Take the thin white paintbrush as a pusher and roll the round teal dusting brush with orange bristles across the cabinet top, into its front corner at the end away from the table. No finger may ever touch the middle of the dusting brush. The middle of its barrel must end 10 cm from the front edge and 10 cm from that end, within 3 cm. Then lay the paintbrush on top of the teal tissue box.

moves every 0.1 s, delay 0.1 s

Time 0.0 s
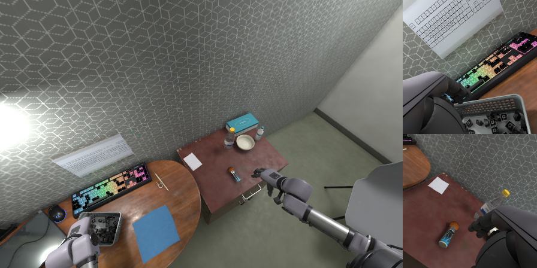C555 R576706316500600500449500586096t515488623i526605624m505606625r484606622l460602603e629626232 L378714266500600500550500414096t515512623i526395624m505394625r484394622l460398603e443654186

hold
Rm500498500
Rm500481499r501490501l500498501
Rm500456485r504458494l505476507
Rm500445462r505437467l511447495
Ri500499500m500460457r503450447l512440467
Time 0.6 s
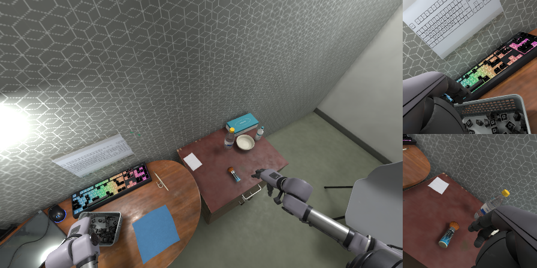C555 R576706316500600500449500586086t515488623i526605624m505571617r487576620l464586609e629626232 L378714266500600500551500414096t515512623i526395624m505394625r484394622l460398603e443654186

Rm500483470r501479458l507463454
Rr500497480l501491467
Ri500501500m500499494r500499493l499502485
Ri500499501m500500495r500500495l500501494
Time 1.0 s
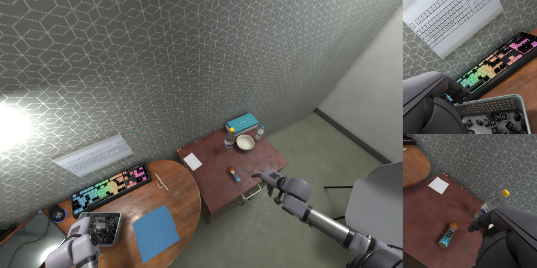C555 R576706316500600500449500586071t515488623i526604624m505543579r489540570l473537564e629626232 L378714266500600500551500414096t515512623i526395624m505394625r484394622l460398603e443654186

R498501500500505500500t500503501i499492501 L498495503501500501500
R495502500500512501500t500507501i499488501 L494486508503500502500
R492503500500517502500t500510501i499488500l500500499 L490479511504501503500
R491503501501519502500t500511500i499490495 L489477512504501504500
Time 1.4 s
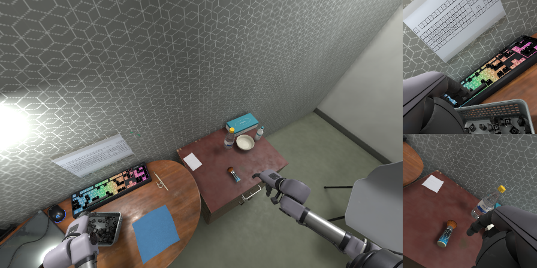C555 R575707316499600500459500591061t515493624i525594626m505543574r489540566l473538560e627629230 L376710268498600503550503414096t515512623i526395624m505394625r484394622l460398603e443654186

R492503501501519501500t500510498i499490491 L490478511504500504500
R492504500500520501500t500510493i499490487 L491478511504500504500
R491504500500520501500t500510489i499491489 L492478511504501503500
R491503501501519501500t500510486i499491493 L492477511504501503500
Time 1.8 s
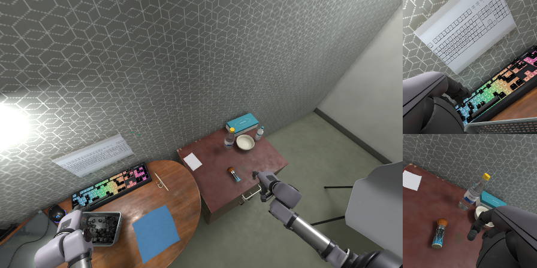C555 R572708316497600501486499599039t515507620i524579614m505543574r489540566l473538559e617638223 L372701273492599508549511414096t515512623i526395624m505394625r484394622l460398603e441654187

R491503501501519501500t500510490i499491497 L494482508503500503500
R492503500500519501500t500510495i499490499 L497491503502500502500
R492503500500519501500t500511499i499495500
R492504500500519501500t500511500i499495500 L500501500
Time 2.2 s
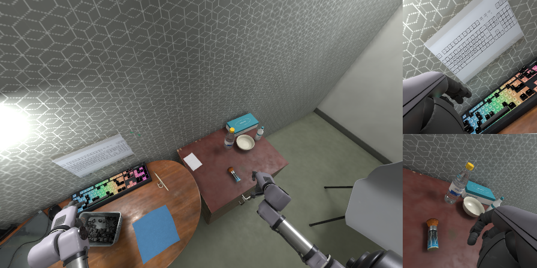C555 R568710316495600502513498599021t515520608i523568609m505543574r489540566l473538559e604646219 L370695276489599512548516414096t515512623i526395624m505394625r484394622l460398603e440653188

R491504500500519501500t500501499i500498499
R492503501500519501500t501505498i499491496m500500498r500501498l500500498
R492503500501519501500t500496500i500498500m500501500r500501500l500499500
R492503500501519501500t500501501m500500501r500500501l500500501
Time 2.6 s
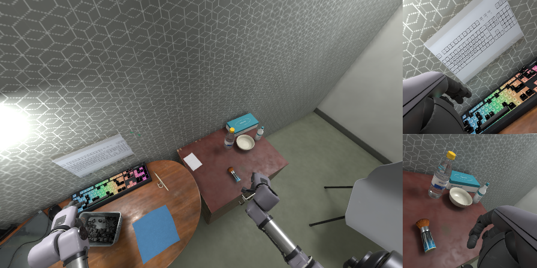C555 R565711316494600504539499592010t516528607i522561607m505544573r489540565l473538558e592651217 L370695276489599512548516414096t515512623i526395624m505394625r484394622l460398603e440653188

R491504500500519501500t499502501m500500501l500500501
R492504501500519501500t501507498i500494498m500500499r500500499l500501499
R492503501500519501500t500501500i500501501m500499500r500500499l500501500 L500500500
R492503500500519501500t500502500i500499500m500499500l500500501
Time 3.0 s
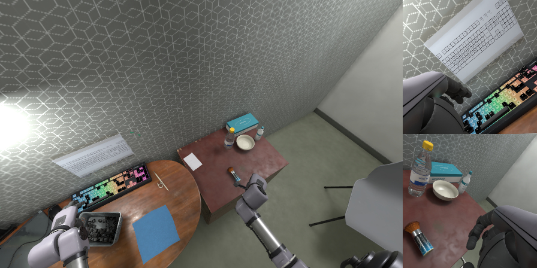C555 R561713316494600506563499578007t516530607i522560608m505544574r489540566l473538559e580655218 L370695276489599512548516414096t515512623i526395624m505394625r484394622l460398603e440653188

R491503500500519501500t499499501i500504501m500500501r500500501l500500501
R491504500500519501500t500499500
R491504501500519501500t500499500
R492503501500519501500
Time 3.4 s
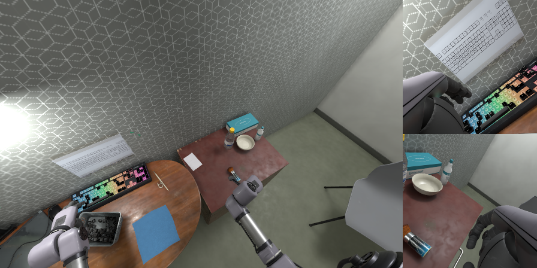C555 R558714316494599508582500558009t515530608i522563609m505543575r489540566l473538560e571657221 L370695276489599512548516414096t515512623i526395624m505394625r484394622l460398603e440653188

R492503500500519501500
R492503500500519501500
R491504500500519501500
R491503501500519501500
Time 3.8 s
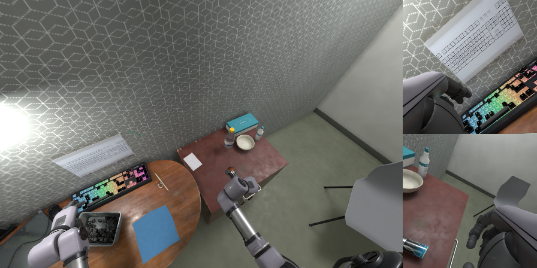C555 R554715317495599510594502533009t515529608i522563609m505543575r489540566l473538560e563658227 L370695276489599512548516414096t515512623i526395624m505394625r484394622l460398603e439653188

R494502500500514501500
R497501500500507501500
hold
hold
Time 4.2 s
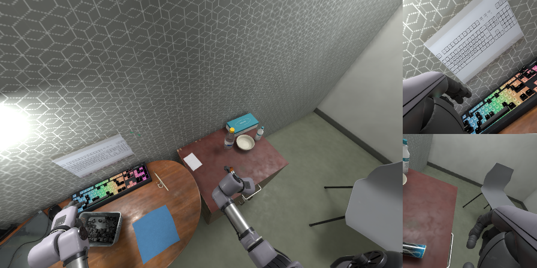C555 R552716317495599511599503517009t515529608i522563609m505544575r489540566l473538560e558658231 L370695276489599512548516414096t515512623i526395624m505394625r484394622l460398603e439653188

hold
B502503503
B508511511
B516522523
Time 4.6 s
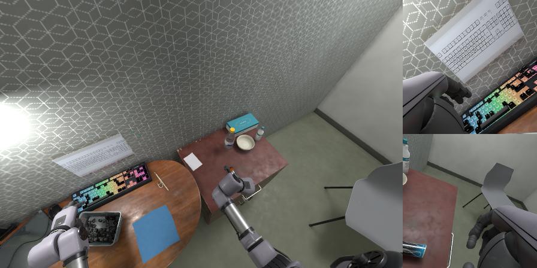C555 R553716317495599511598503517009t515529608i522564609m505544575r489540566l473538560e558658231 L371696276490599512548516414096t515512623i526395624m505394625r484394622l460398603e440653188

L496498500500500500500 B524533534
B530543542
B535550549
B538554554
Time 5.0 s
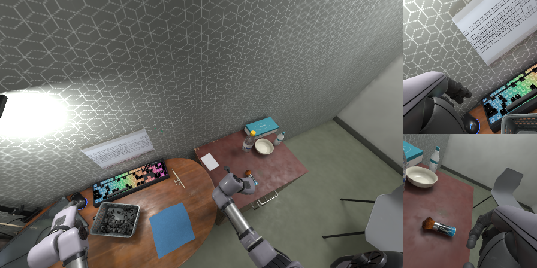C555 R553716317495599511598503517009t515529608i522564609m505544575r489540566l473538560e561658230 L370695276490599512548516414096t515512623i526395624m505394625r484394622l460398603e442653189

B538555555
B536553553
B533549549
B528540541
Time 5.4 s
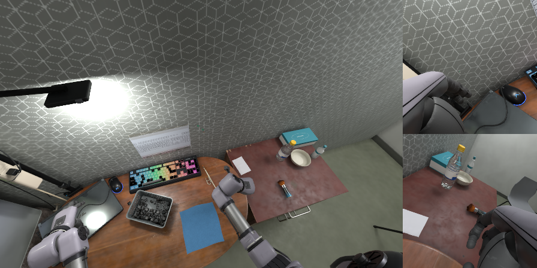C555 R552716317495599511598503517009t515529608i522564609m505544575r489540566l473538560e561658230 L370695276490599512548516414096t515512623i526395624m505394625r484394622l460398603e442653189

B523531532
B516521521
B507509510
hold
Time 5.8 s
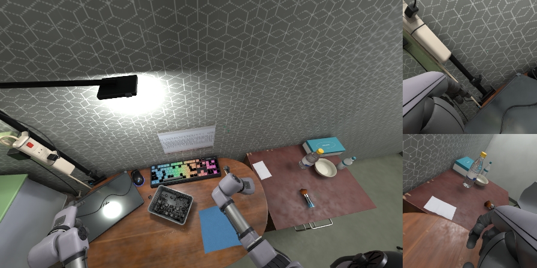C555 R552716317495599511599503517009t515529608i522564609m505544575r489540566l473538560e559658231 L370695276490599512548516414096t515512623i526395624m505394625r484394622l460398603e440653188

hold
hold
hold
hold
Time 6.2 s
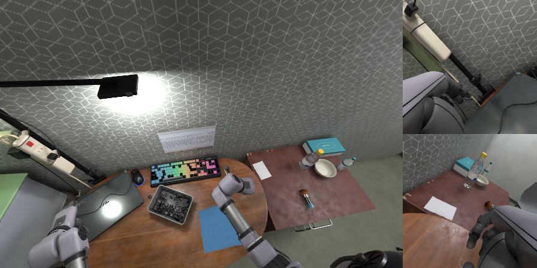C555 R552716317495599511598503517009t515529608i522564609m505544575r489540566l473538560e558658231 L370695276490599512548516414096t515512623i526395624m505394625r484394622l460398603e439653188

hold
hold
R500504500e500504500 L500504500e500504500
R500511500e500511500 L500511500e500511500
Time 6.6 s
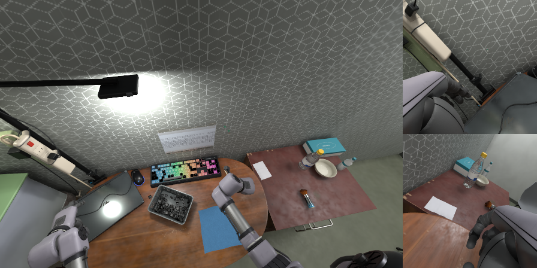C555 R552716317495599511598503517009t515529608i522564609m505544575r489540566l473538560e558658231 L370695276490599512548516414096t515512623i526395624m505394625r484394622l460398603e439653188

R500520500e500518500 L500520500e500518500
R500525500e500521501 L500526500e501521500
R500527500e500522501 L500527500e501522500
R500523500e500521500 L500522500e500522500
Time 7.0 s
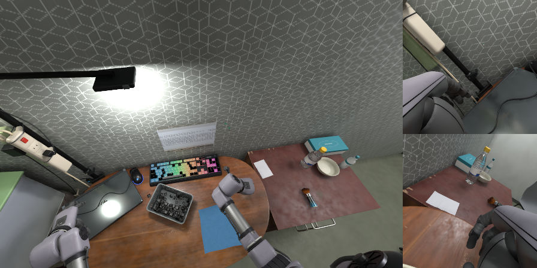C555 R552718317495599511598503517009t515529608i522564609m505544575r489540566l473538560e558657231 L370697276490599512548516414096t515512623i526395624m505394625r484394622l460398603e439652188

R500520500e500521500 L500520500e500521500
R500520500e500522500 L500521500e500522500
R500521500e500522500 L500521500e500522500
R500518500e500522499 L500517500e500522499
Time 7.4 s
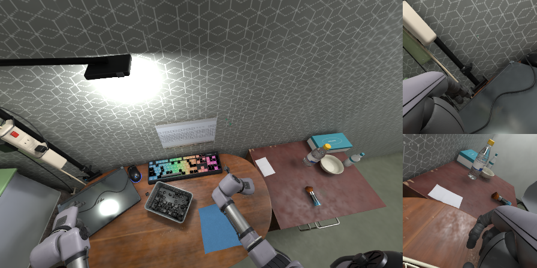C555 R552718317495599511598503517009t515529608i522564609m505544575r489540566l473538560e558657231 L370697276490599512548516414096t515512623i526395624m505394625r484394622l460398603e440652188

R500509500e500516499 L500509500e499515499
hold
hold
hold
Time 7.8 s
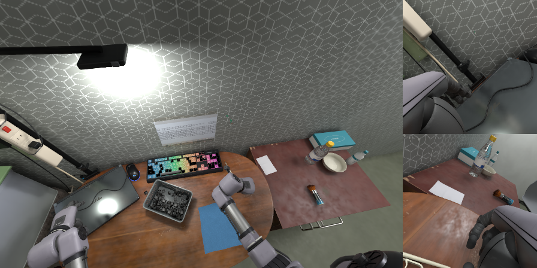C555 R552716317495599511598503517009t515529608i522564609m505544575r489540566l473538560e558658231 L370695276490599512548516414096t515512623i526395624m505394625r484394622l460398603e439653188

hold
R498508506
R495514512
R494517516
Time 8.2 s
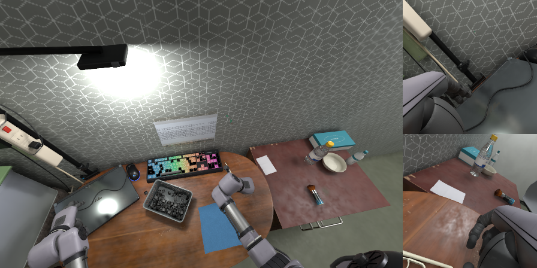C555 R552718318495599511598503517009t515529608i522564609m505544575r489540566l473538560e557658232 L370695276490599512548516414096t515512623i526395624m505394625r484394622l460398603e439653188

R494517515
R495518513
R495517511
R497514507
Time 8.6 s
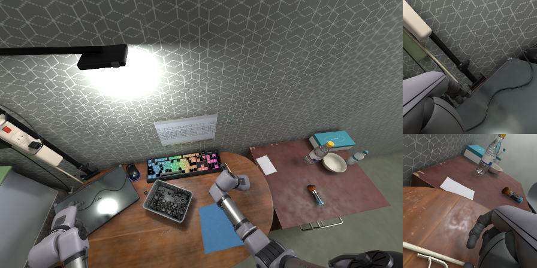C555 R549725324495599511598503517009t515529608i522564609m505544575r489540566l473538560e555657239 L370695276490599512548516414096t515512623i526395624m505394625r484394622l460398603e439653188

R499511504
R500510501
R500509500
hold
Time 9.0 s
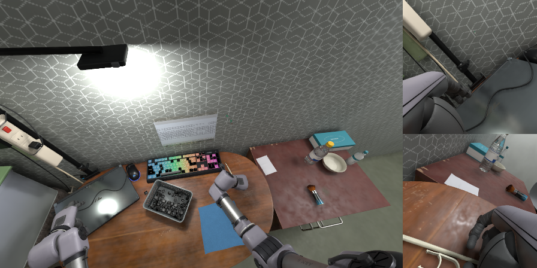C555 R549730326495599511598503517009t515529608i522564609m505544575r489540566l473538560e553657243 L370695276490599512548516414096t515512623i526395624m505394625r484394622l460398603e439653188

R500502500
Ri500500501
Rt500500501
Rt500502501
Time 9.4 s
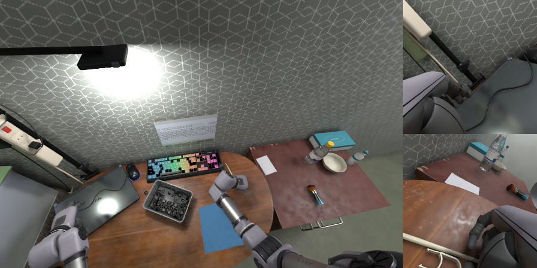C555 R549730326495599511598503517009t515529608i522563609m505544575r489540566l473538560e553657243 L370695276490599512548516414096t515512623i526395624m505394625r484394622l460398603e439653188

Rt500505501i499496501
hold
Ri499496500
Rt500502500i499495500
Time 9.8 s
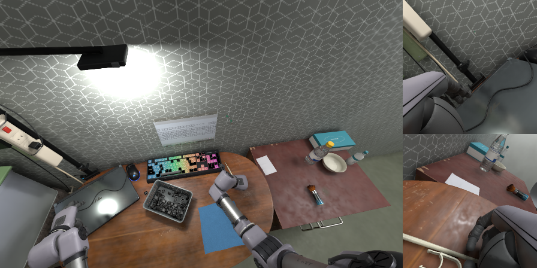C555 R549730326495599511598503517003t515533608i522559609m505544575r489540566l473538560e553657243 L370695276490599512548516414096t515512623i526395624m505394625r484394622l460398603e439653188

Rt500502500
Rt500503500i499496500
Rt500503500i499496500
Rt500503500i500496500
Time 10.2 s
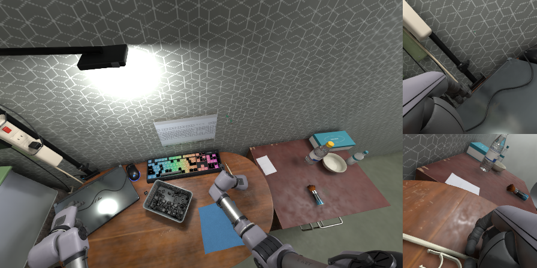C555 R549730326495599511598503517000t515536608i522554609m505544575r489540566l473538560e553657243 L370695276490599512548516414096t515512623i526395624m505394625r484394622l460398603e439653188

Rt500503500i500496500
Rt501500500i500499500
Rt501503498i500498498m500500498r500500498l500500498
Ri500498498m500500497r500500497
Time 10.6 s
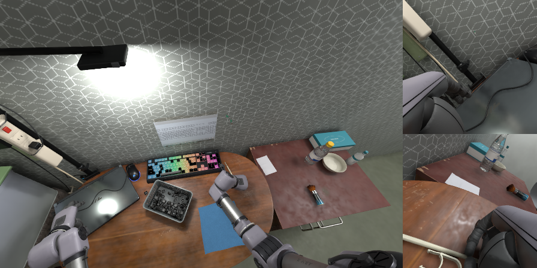C555 R549730326495599511598503517000t516537608i521552609m505544575r489540566l473538560e553657243 L370695276490599512548516414096t515512623i526395624m505394625r484394622l460398603e439653188

R499497498t501504499i500497499m500500497r500500497l500500497
R500491498t500504499i500496499m500500497r500500497
R500484499
R500478500t501506498i500494497m500500497r500500497l500500498
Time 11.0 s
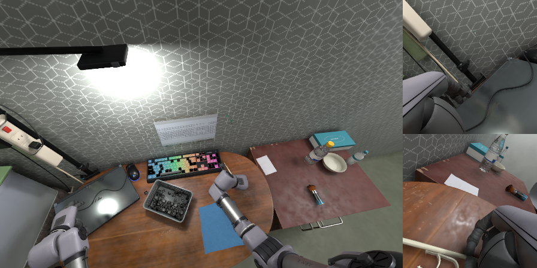C555 R549728325495599511598503517000t515538608i521552609m505544571r489540562l473538557e553657242 L370695276490599512548516414096t515512623i526395624m505394625r484394622l460398603e439653188

R500474499t501507497m500500497l500500498
R503474495t501506497m500500497r500500497l500500498
R510481483500497500500t501507497i499493496m500500497r500501497l500501498
R518487470500493500500t502508496i500492495m500500497l500501498
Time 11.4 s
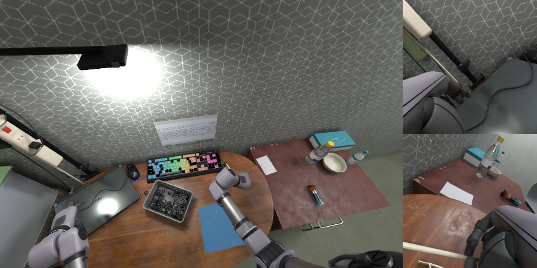C555 R549718324495599511598503517000t515538608i521551610m505544567r489541559l473538554e555658239 L370695276490599512548516414096t515512623i526395624m505394625r484394622l460398603e439653188

R523495460500491499500i499491494m500500497r500501498l500501498
R525498457500491499500t502510495m500501498r500501498l500501498
R524500457500492500500m500501498
R523500461500492500500t502509495r500501499l500501499
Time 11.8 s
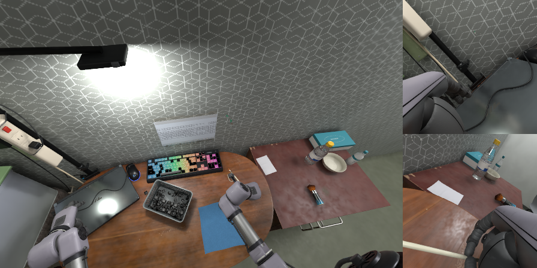C555 R559715308494599511596502529000t515538608i521551610m505544564r488542556l472540552e564657222 L370695276490599512548516414096t515512623i526395624m505394625r484394622l460398603e439653188

R515501475500495500500t502506497i500494496
R506500490t502504498i500496497
Ri500495497
Ri500496497
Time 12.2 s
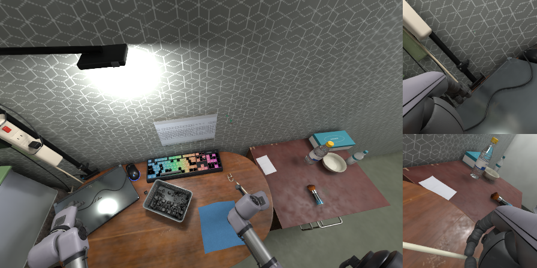C555 R564715299493599510594503535000t515538608i521551610m505545563r488543556l472540551e571654210 L370695276490599512548516414096t515512623i526395624m505394625r484394622l460398603e439653188

Rt501504498m500500501r500500501 B500499499
B499492493
B497480481
B494465468
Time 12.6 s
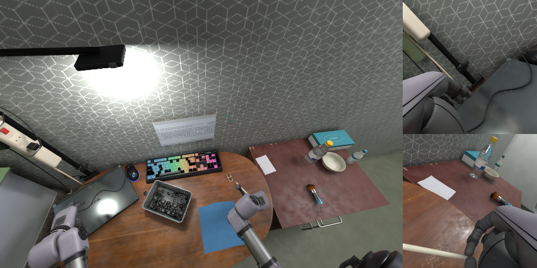C555 R563716299493599510594503535000t515538608i521551609m505545563r488543556l472540551e570654210 L370695276489599512548516414096t515512623i526395624m505394625r484394622l460398603e439653188

B491452456
B490444448
R501500500 B489438442
B488437440
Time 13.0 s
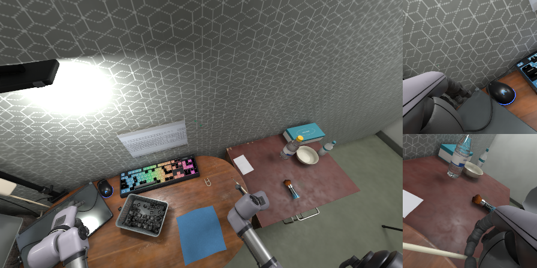C555 R564715299493599510594503535000t515538608i521551609m505545564r488543557l472540551e568654210 L370695276490599512548516414096t515512623i526395624m505394625r484394622l460398603e437653185

B489439443
B490446450
B492455458
B495469470
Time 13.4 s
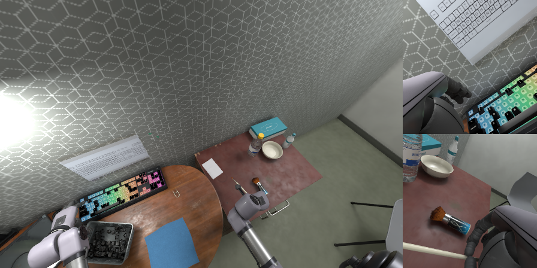C555 R564715300493599510594503535000t515538608i521551609m505545564r488543557l472540551e568654210 L370695276490599512548515414096t515512623i526395624m505394625r484394622l460398603e437653186

B498484485
hold
hold
hold
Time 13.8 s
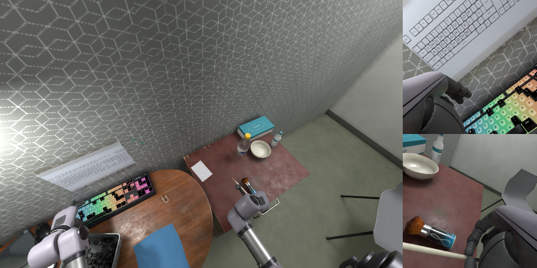C555 R563715300493599510594503535000t515538608i521551609m505545564r488543557l472540551e571654210 L370695276490599512548516414096t515512623i526395624m505394625r484394622l460398603e440653189

hold
hold
hold
R501503499
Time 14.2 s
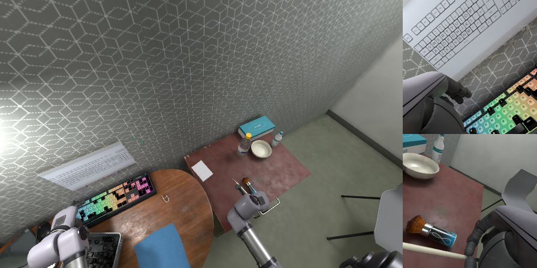C555 R564715300493599510594503535000t515538608i521551609m505545564r488543557l472540551e571654210 L370695276490599512548516414096t515512623i526395624m505394625r484394622l460398603e439653188

R507516498500503500500
R513530496500505501500
R516538495500506501500
R516537495500506501500t502505498i500494496
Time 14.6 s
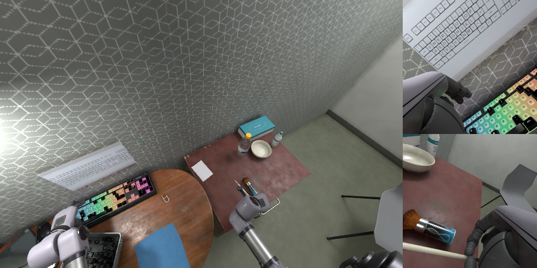C555 R567724299493599511595503530000t515538608i521551609m505545564r488543557l472540551e573654211 L370695276490599512548516414096t515512623i526395624m505394625r484394622l460398603e439653188

R516532498500506501500t502506498i500493496
R517525501500505501500t502507497i499492495m500500499r500500499
R517514504t502508496
R516505507t502509495i499491493
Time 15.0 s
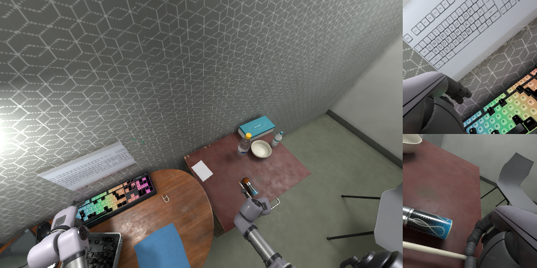C555 R574736298493599511597505523000t515538608i521551610m505545563r488543556l472540551e576655215 L370695276490599512548516414096t515512623i526395624m505394625r484394622l460398603e439653188

R514501507t502508496i499492494
R512500507t502505498i500494496
R513500507t502504498i500495497
R515499508
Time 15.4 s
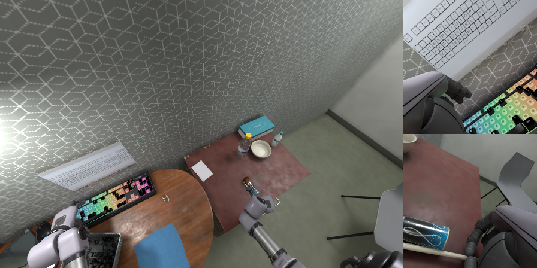C555 R579737301493599511597505523000t515538608i521551609m505545563r488543556l472540551e581655218 L370695276490599512548516414096t515512623i526395624m505394625r484394622l460398603e439653188

R518499510m500500501r500500501
R518500510
R519500511
R518500510
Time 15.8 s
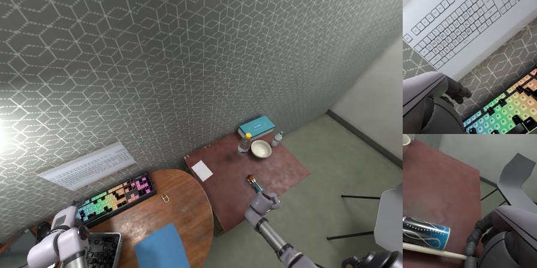C555 R586737305493599511597505523000t515538608i521551609m505545563r488543556l472540551e586654222 L370695276490599512548516414096t515512623i526395624m505394625r484394622l460398603e439653188

R519499510
R519499510
R519500510
R519500510
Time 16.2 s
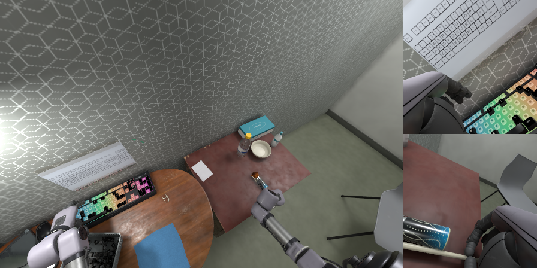C555 R594736309493599511597505523000t515538608i521551609m505545564r488543557l472540551e592653226 L370695276490599512548516414096t515512623i526395624m505394625r484394622l460398603e439653188

R519500511
R519500511
R518499510
R518500509
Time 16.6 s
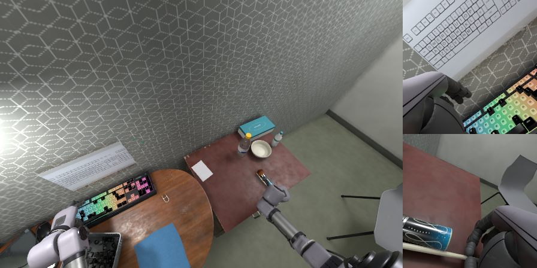C555 R602737314493599511597505523000t515538608i521551609m505545564r488543557l472540551e596651230 L370695276490599512548516414096t515512623i526395624m505394625r484394622l460398603e439653188

R516500508
R514500508
R511499506
R509500505
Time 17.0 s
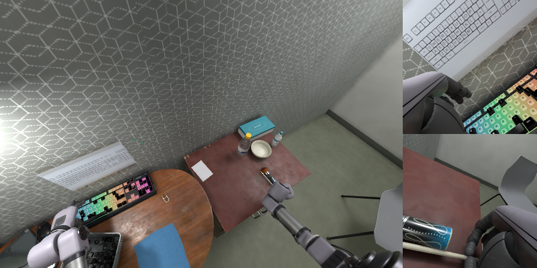C555 R608737317493599511597505523000t515538608i521551609m505545564r488543557l472540551e600649234 L370695276490599512548516414096t515512623i526395624m505394625r484394622l460398603e439653188

R505500503
hold
hold
hold
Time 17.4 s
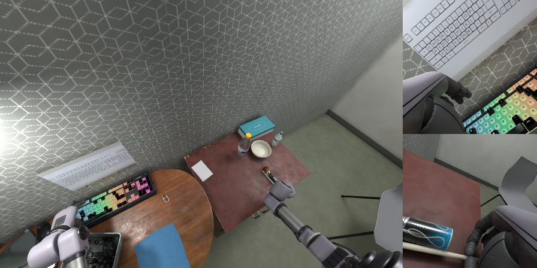C555 R610737318493599511597505523000t515538608i521551609m505545564r488543557l472540551e601649235 L370695276490599512548516414096t515512623i526395624m505394625r484394622l460398603e439653188

hold
hold
hold
hold
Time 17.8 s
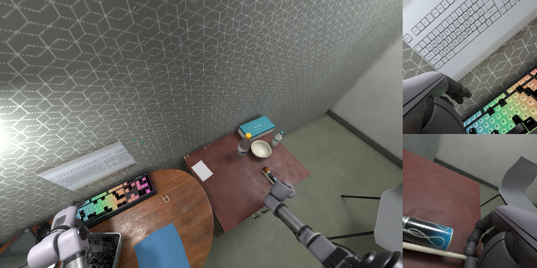C555 R610737318493599511597505523000t515538608i521551609m505545564r488543557l472540551e601649235 L370695276490599512548516414096t515512623i526395624m505394625r484394622l460398603e439653188

hold
R503500501
R507500502500499500500
R511500504500498500500
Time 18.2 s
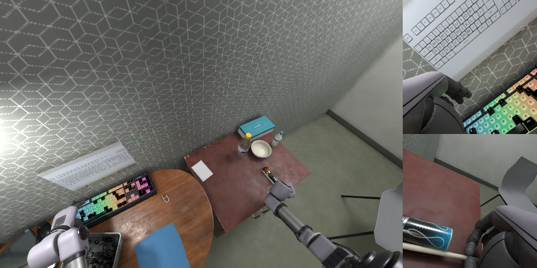C555 R611737318493599511597505523000t515538608i521551609m505545564r488543557l472540551e601649236 L370695276490599512548516414096t515512623i526395624m505394625r484394622l460398603e439653188

R514500505500498500500
R517499507500498500500
R518499508
R520500509500498499500
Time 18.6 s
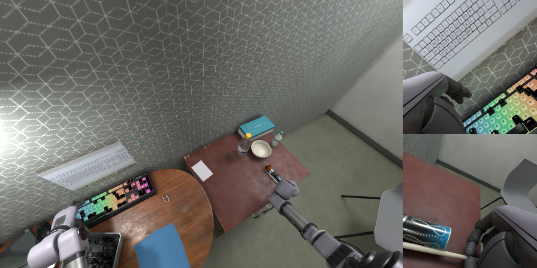C555 R617737320492599510597505526000t515538608i521551609m505545564r488543557l472540551e604647238 L370695276490599512548516414096t515512623i526395624m505394625r484394622l460398603e439653188

R520500510
R520500511500499500500
R520499511
R521499512
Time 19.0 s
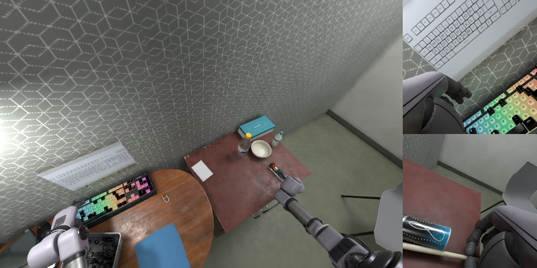C555 R625737325493599510596504528000t515538608i521551609m505545564r488543557l472540551e607645242 L370695276490599512548516414096t515512623i526395624m505394625r484394622l460398603e439653188

R520500512
R519500512
R519500511
R518500510
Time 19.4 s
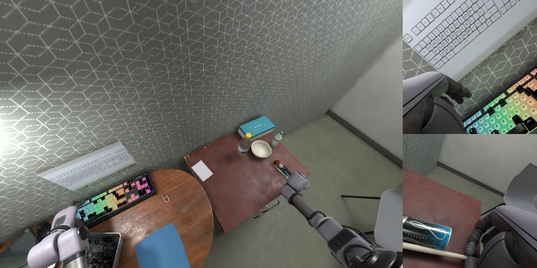C555 R633737330492599510596504528000t515538608i521551609m505545564r488543557l472540551e608644248 L370695276490599512548516414096t515512623i526395624m505394625r484394622l460398603e439653188

R517500510
R514499509
R512499507
R509500505
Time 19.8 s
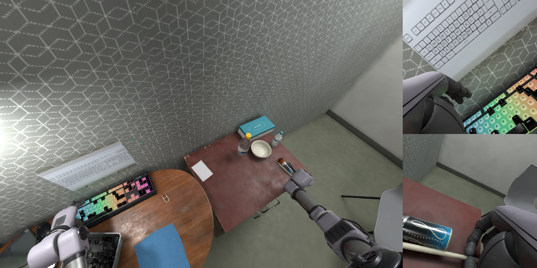C555 R640736333492599510596505528000t515538608i521551609m505545564r488543557l472540551e607643253 L370695276490599512548516414096t515512623i526395624m505394625r484394622l460398603e439653188

R506499503
R500491501
R496482499
R493472501
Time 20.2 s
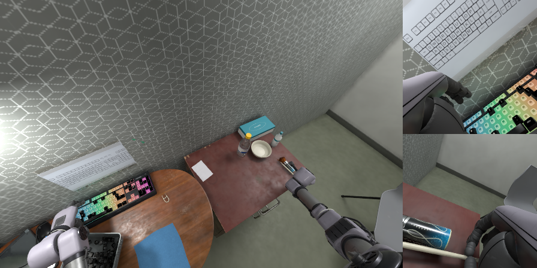C555 R641734334493599510596504527000t515538608i521551609m505545564r488543557l472540551e608642254 L370695276490599512548516414096t515512623i526395624m505394625r484394622l460398603e439653188

R491465506t502505498i500494496
R490459512t502506497i499493495
R490457515t502507497i499492494m500500499r500500499
R490454517t502508497i499491494
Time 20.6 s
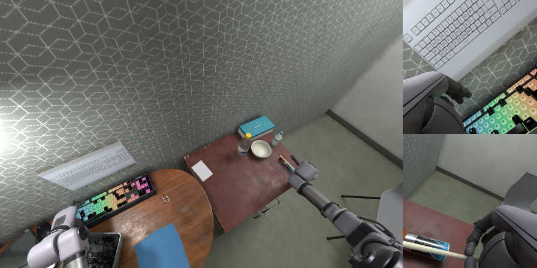C555 R637719337493599511596504527000t515538608i521551609m505545564r488543557l472540551e618636251 L370695276490599512548516414096t515512623i526395624m505394625r484394622l460398603e439653188

R490455517t502509496i499491493
R490454517t502510496i499490493
R491457515
R494472510
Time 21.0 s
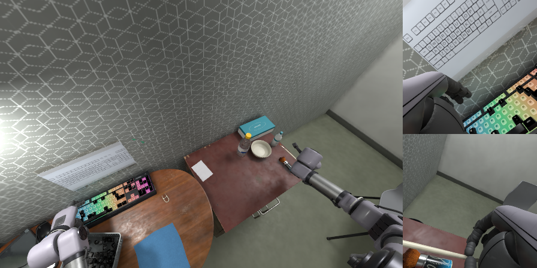C555 R633701344493599511596504527000t515538608i521551610m505545563r488543556l472540551e627625255 L370695276490599512548516414096t515512623i526395624m505394625r484394622l460398603e439653188

hold
R499499500t502508496i499491493
Rt502504498i499494495
Ri500495496
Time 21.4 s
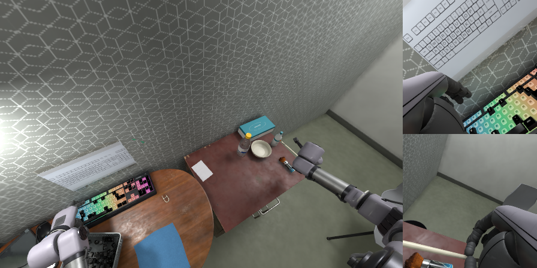C555 R632696346493599510596504527000t515538608i521551610m505545563r488543556l472540551e630619258 L370695276490599512548516414096t515512623i526395624m505394625r484394622l460398603e439653188

hold
R500500501t502504499m500500501r500500501
R501500501
hold
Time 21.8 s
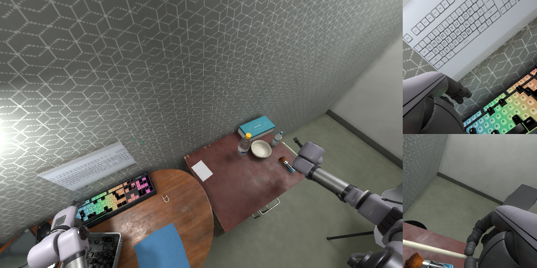C555 R632696346493599510596504527000t515538608i521551610m505545563r488543556l472540551e630619258 L370695276490599512548516414096t515512623i526395624m505394625r484394622l460398603e439653188

hold
hold
B499498503
B497489512
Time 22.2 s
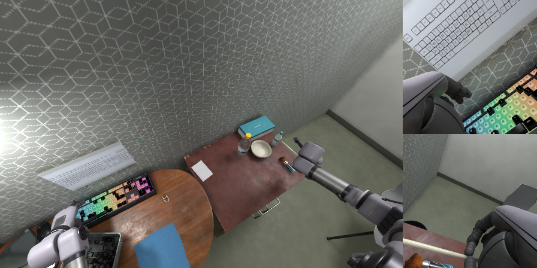C555 R632696346493599510596504527000t516538608i521551610m505545564r488543557l472540551e630619258 L370695276490599512548516414096t515512623i526395624m505394625r484394622l460398603e439653188

B494475526
B491461539
B489450550
B488442558
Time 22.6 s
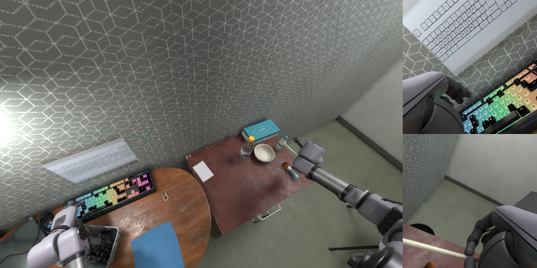C555 R632696346493599510596504527000t516538608i521551610m505545564r488543557l472540551e629619256 L370695276490599512548516414096t515512623i526395624m505394625r484394622l460398603e437653189

B487436565
B486435567
B487438564
R498500500 B488442560
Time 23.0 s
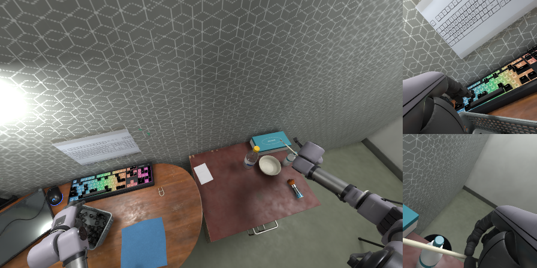C555 R633696346493599510596504527000t516538608i521551610m505545564r488543557l472540551e628619255 L370695276490599512548516414096t515512623i526395624m505394625r484394622l460398603e436653189

B489448553
B491458543
B493472529
B496486515
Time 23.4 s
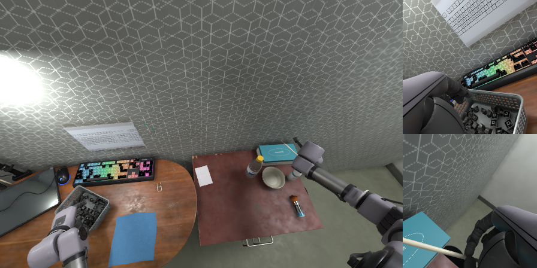C555 R633696346493599510596504527000t516538608i521551610m505545564r488543557l472540551e629619257 L371696276490599512548516414096t515512623i526395624m505394625r484394622l460398603e437653189

hold
hold
hold
hold
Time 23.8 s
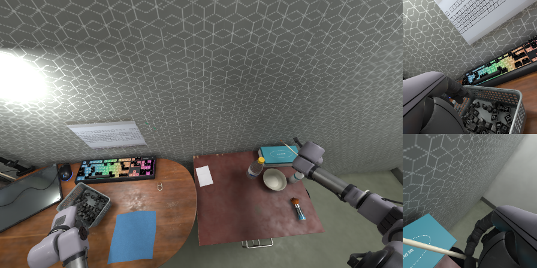C555 R632696346493599510596504527000t516538608i521551610m505545564r488543557l472540551e630619258 L370695276490599512548516414096t515512623i526395624m505394625r484394622l460398603e439653188

hold
R501501506500493500500
R502501512500485500500
R503501516500481500500
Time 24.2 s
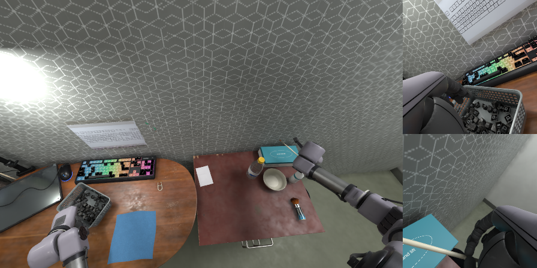C555 R632696348492599510594504534000t516538608i521551610m505545564r488543557l472540551e630619258 L370695276490599512548516414096t515512623i526395624m505394625r484394622l460398603e439653188

R503501515501481500500t501505498i500494496
R502501515501482500500t501506497i499493495
R502502515501481500500t501507497i499492494m500500499r500500499
R502502516501481500500t501508497i499491494
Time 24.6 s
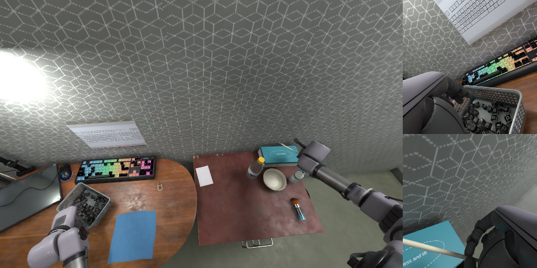C555 R633697354490599507582504557000t515538608i521551609m505545564r488543557l472540551e631618259 L370695276490599512548516414096t515512623i526395624m505394625r484394622l460398603e439653188

R503502515500481500500t502509496i499490493
R502503513500482500500
R502504512501481500500
R501507511501482500500
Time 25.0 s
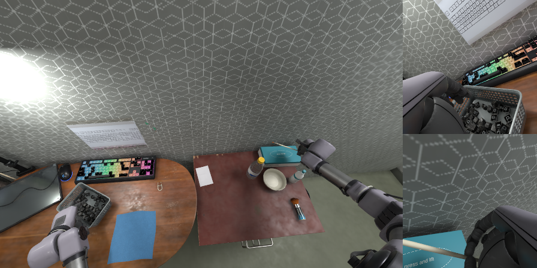C555 R634698360488599504563504577000t515538608i521551610m505545563r488543556l472540551e630618261 L370695276490599512548516414096t515512623i526395624m505394625r484394622l460398603e439653188

R502509510501484500500
R502517510500490500500
R502526508
R499533505
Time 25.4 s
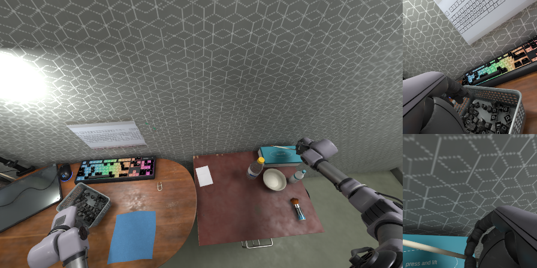C555 R635703364487599502548504588000t515538608i521551610m505545563r488543556l472540551e625622264 L370695276490599512548516414096t515512623i526395624m505394625r484394622l460398603e439653188

R499534501
R500533500
R500530500
R499523500
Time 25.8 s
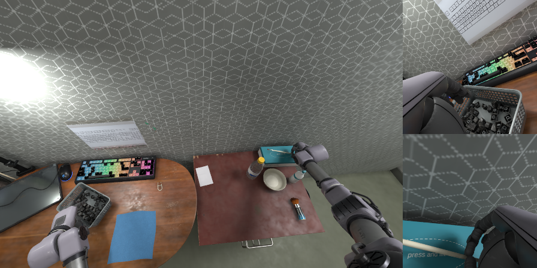C555 R635717364487599502548504588000t515538608i521551610m505545563r488543556l472540551e613632269 L370695276490599512548516414096t515512623i526395624m505394625r484394622l460398603e439653188

R500515500
R501507500t502507497i499491494
R501502500t502504498i500494495
Rt502503499i500495496
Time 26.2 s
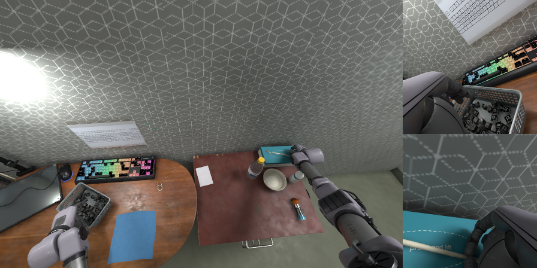C555 R635722365487599503548504588000t515538608i521551610m505545563r488543556l472540551e606635274 L370695276490599512548516414096t515512623i526395624m505394625r484394622l460398603e439653188

Rt502504498i500494495
Rt501504499i500495497
Rt500501500i500498499
Rt500499500i500501500
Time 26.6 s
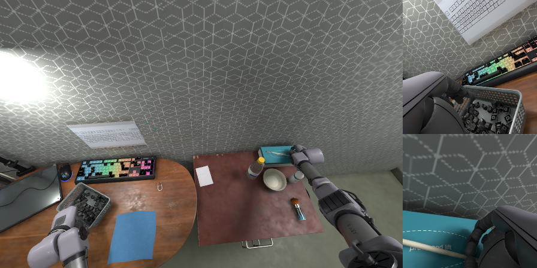C555 R635722365488599503548504588000t515538608i521551609m505545563r488543556l472540551e606635273 L370695276490599512548516414096t515512623i526395624m505394625r484394622l460398603e439653188

hold
Rt500499500i500501500
Rt500498500i500502500
Rt500496500i500504500
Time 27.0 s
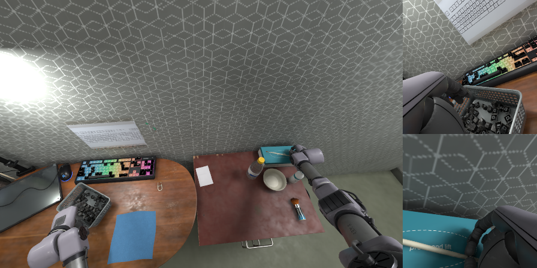C555 R635722364488599503548504588000t515537608i521552609m505545563r488543556l472540551e606635273 L370695276490599512548516414096t515512623i526395624m505394625r484394622l460398603e439653188

Rt500491502i501511501m500499503r500499503l500499502
Rt500491502i501512501m500499506r500499505l500499504
Rt500492501i501510501m500500507r500499505l500499504
R499499499t500494500m500500506r500499506l500499505
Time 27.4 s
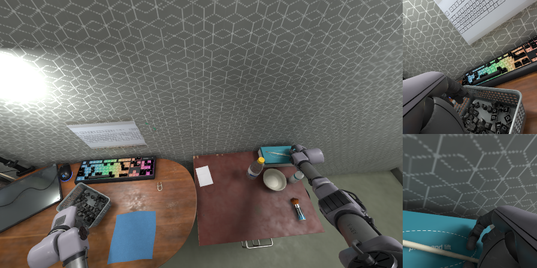C555 R635722364488599503548504588009t515530609i522563609m505544567r488542559l472539554e606635273 L370695276490599512548516414096t515512623i526395624m505394625r484394622l460398603e439653188

R500492499t501500500i500502500m500500506r500498506l500498505
R501483500t501506499i500497499r500499504
R501477500t501515495i499488495m500500499r500500499l500500499
R500475497t499500500i500500501m500500501r500500501l500500501
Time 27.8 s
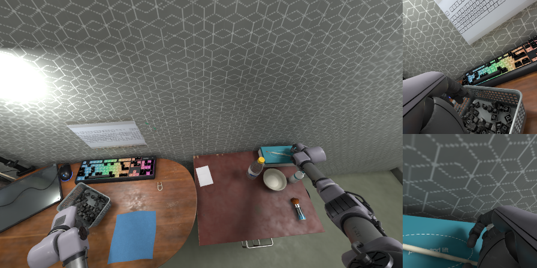C555 R635717364488599503548504588009t516530608i522564609m505544574r489540565l473537559e609634271 L370695276490599512548516414096t515512623i526395624m505394625r484394622l460398603e439653188

R502471489t499498501i500501502r500500501l500500501
R503466481t500501500i500496500m500500501r500500501l500500501
R504464475500500500500t500498501i500499501m500500501
R502465474t500499501
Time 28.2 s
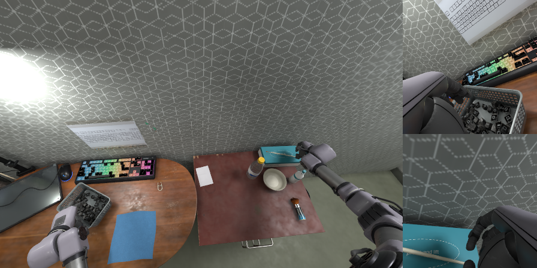C555 R636705359488599503548503588003t516534607i522558608m505544574r489540566l473538559e624625262 L370695276490599512548516414096t515512623i526395624m505394625r484394622l460398603e439653188

R500478483i500504501
R498492494r500500501
R498499499
hold
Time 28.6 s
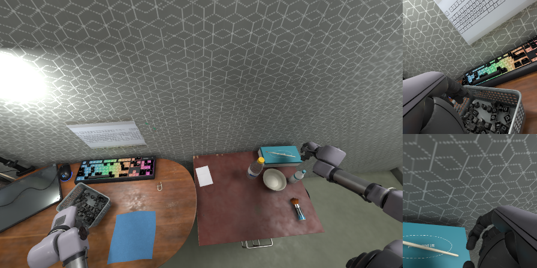C555 R636697353488599503548503588007t515531609i522562610m505543575r489540566l473538559e637607259 L370695276490599512548516414096t515512623i526395624m505394625r484394622l460398603e439653188

hold
hold
hold
hold
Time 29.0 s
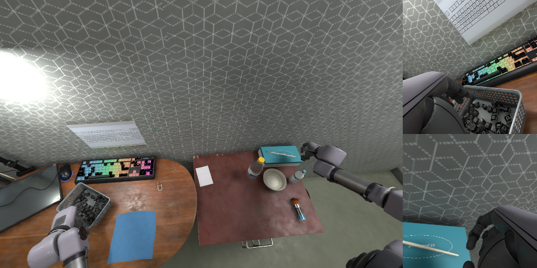C555 R636697353488599503548503588007t515531609i522562610m505543575r489540566l473538559e637607259 L370695276490599512548516414096t515512623i526395624m505394625r484394622l460398603e439653188

hold
hold
hold
hold
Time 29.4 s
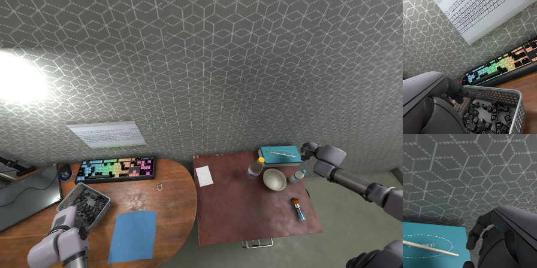C555 R636697353488599503548503588007t515531609i522562610m505543575r489540566l473538559e637607259 L370695276490599512548516414096t515512623i526395624m505394625r484394622l460398603e439653188

hold
hold
hold
hold
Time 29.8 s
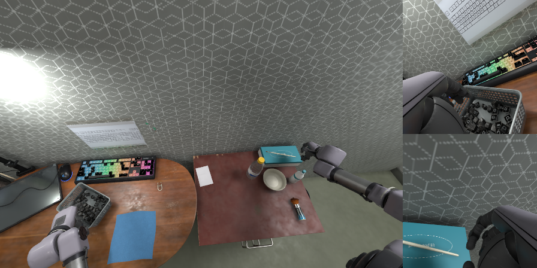C555 R636697353488599503548503588007t515531609i522562610m505543575r489540566l473538559e637607259 L370695276490599512548516414096t515512623i526395624m505394625r484394622l460398603e439653188

hold
hold
hold
hold
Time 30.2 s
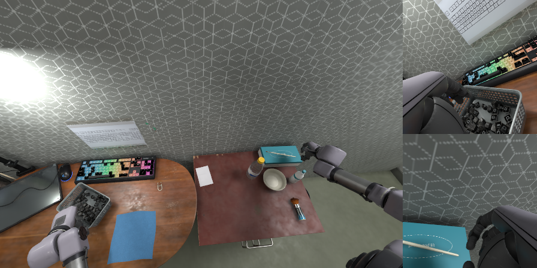C555 R636697353488599503548503588007t515531609i522562610m505543575r489540566l473538559e637607259 L370695276490599512548516414096t515512623i526395624m505394625r484394622l460398603e439653188

done
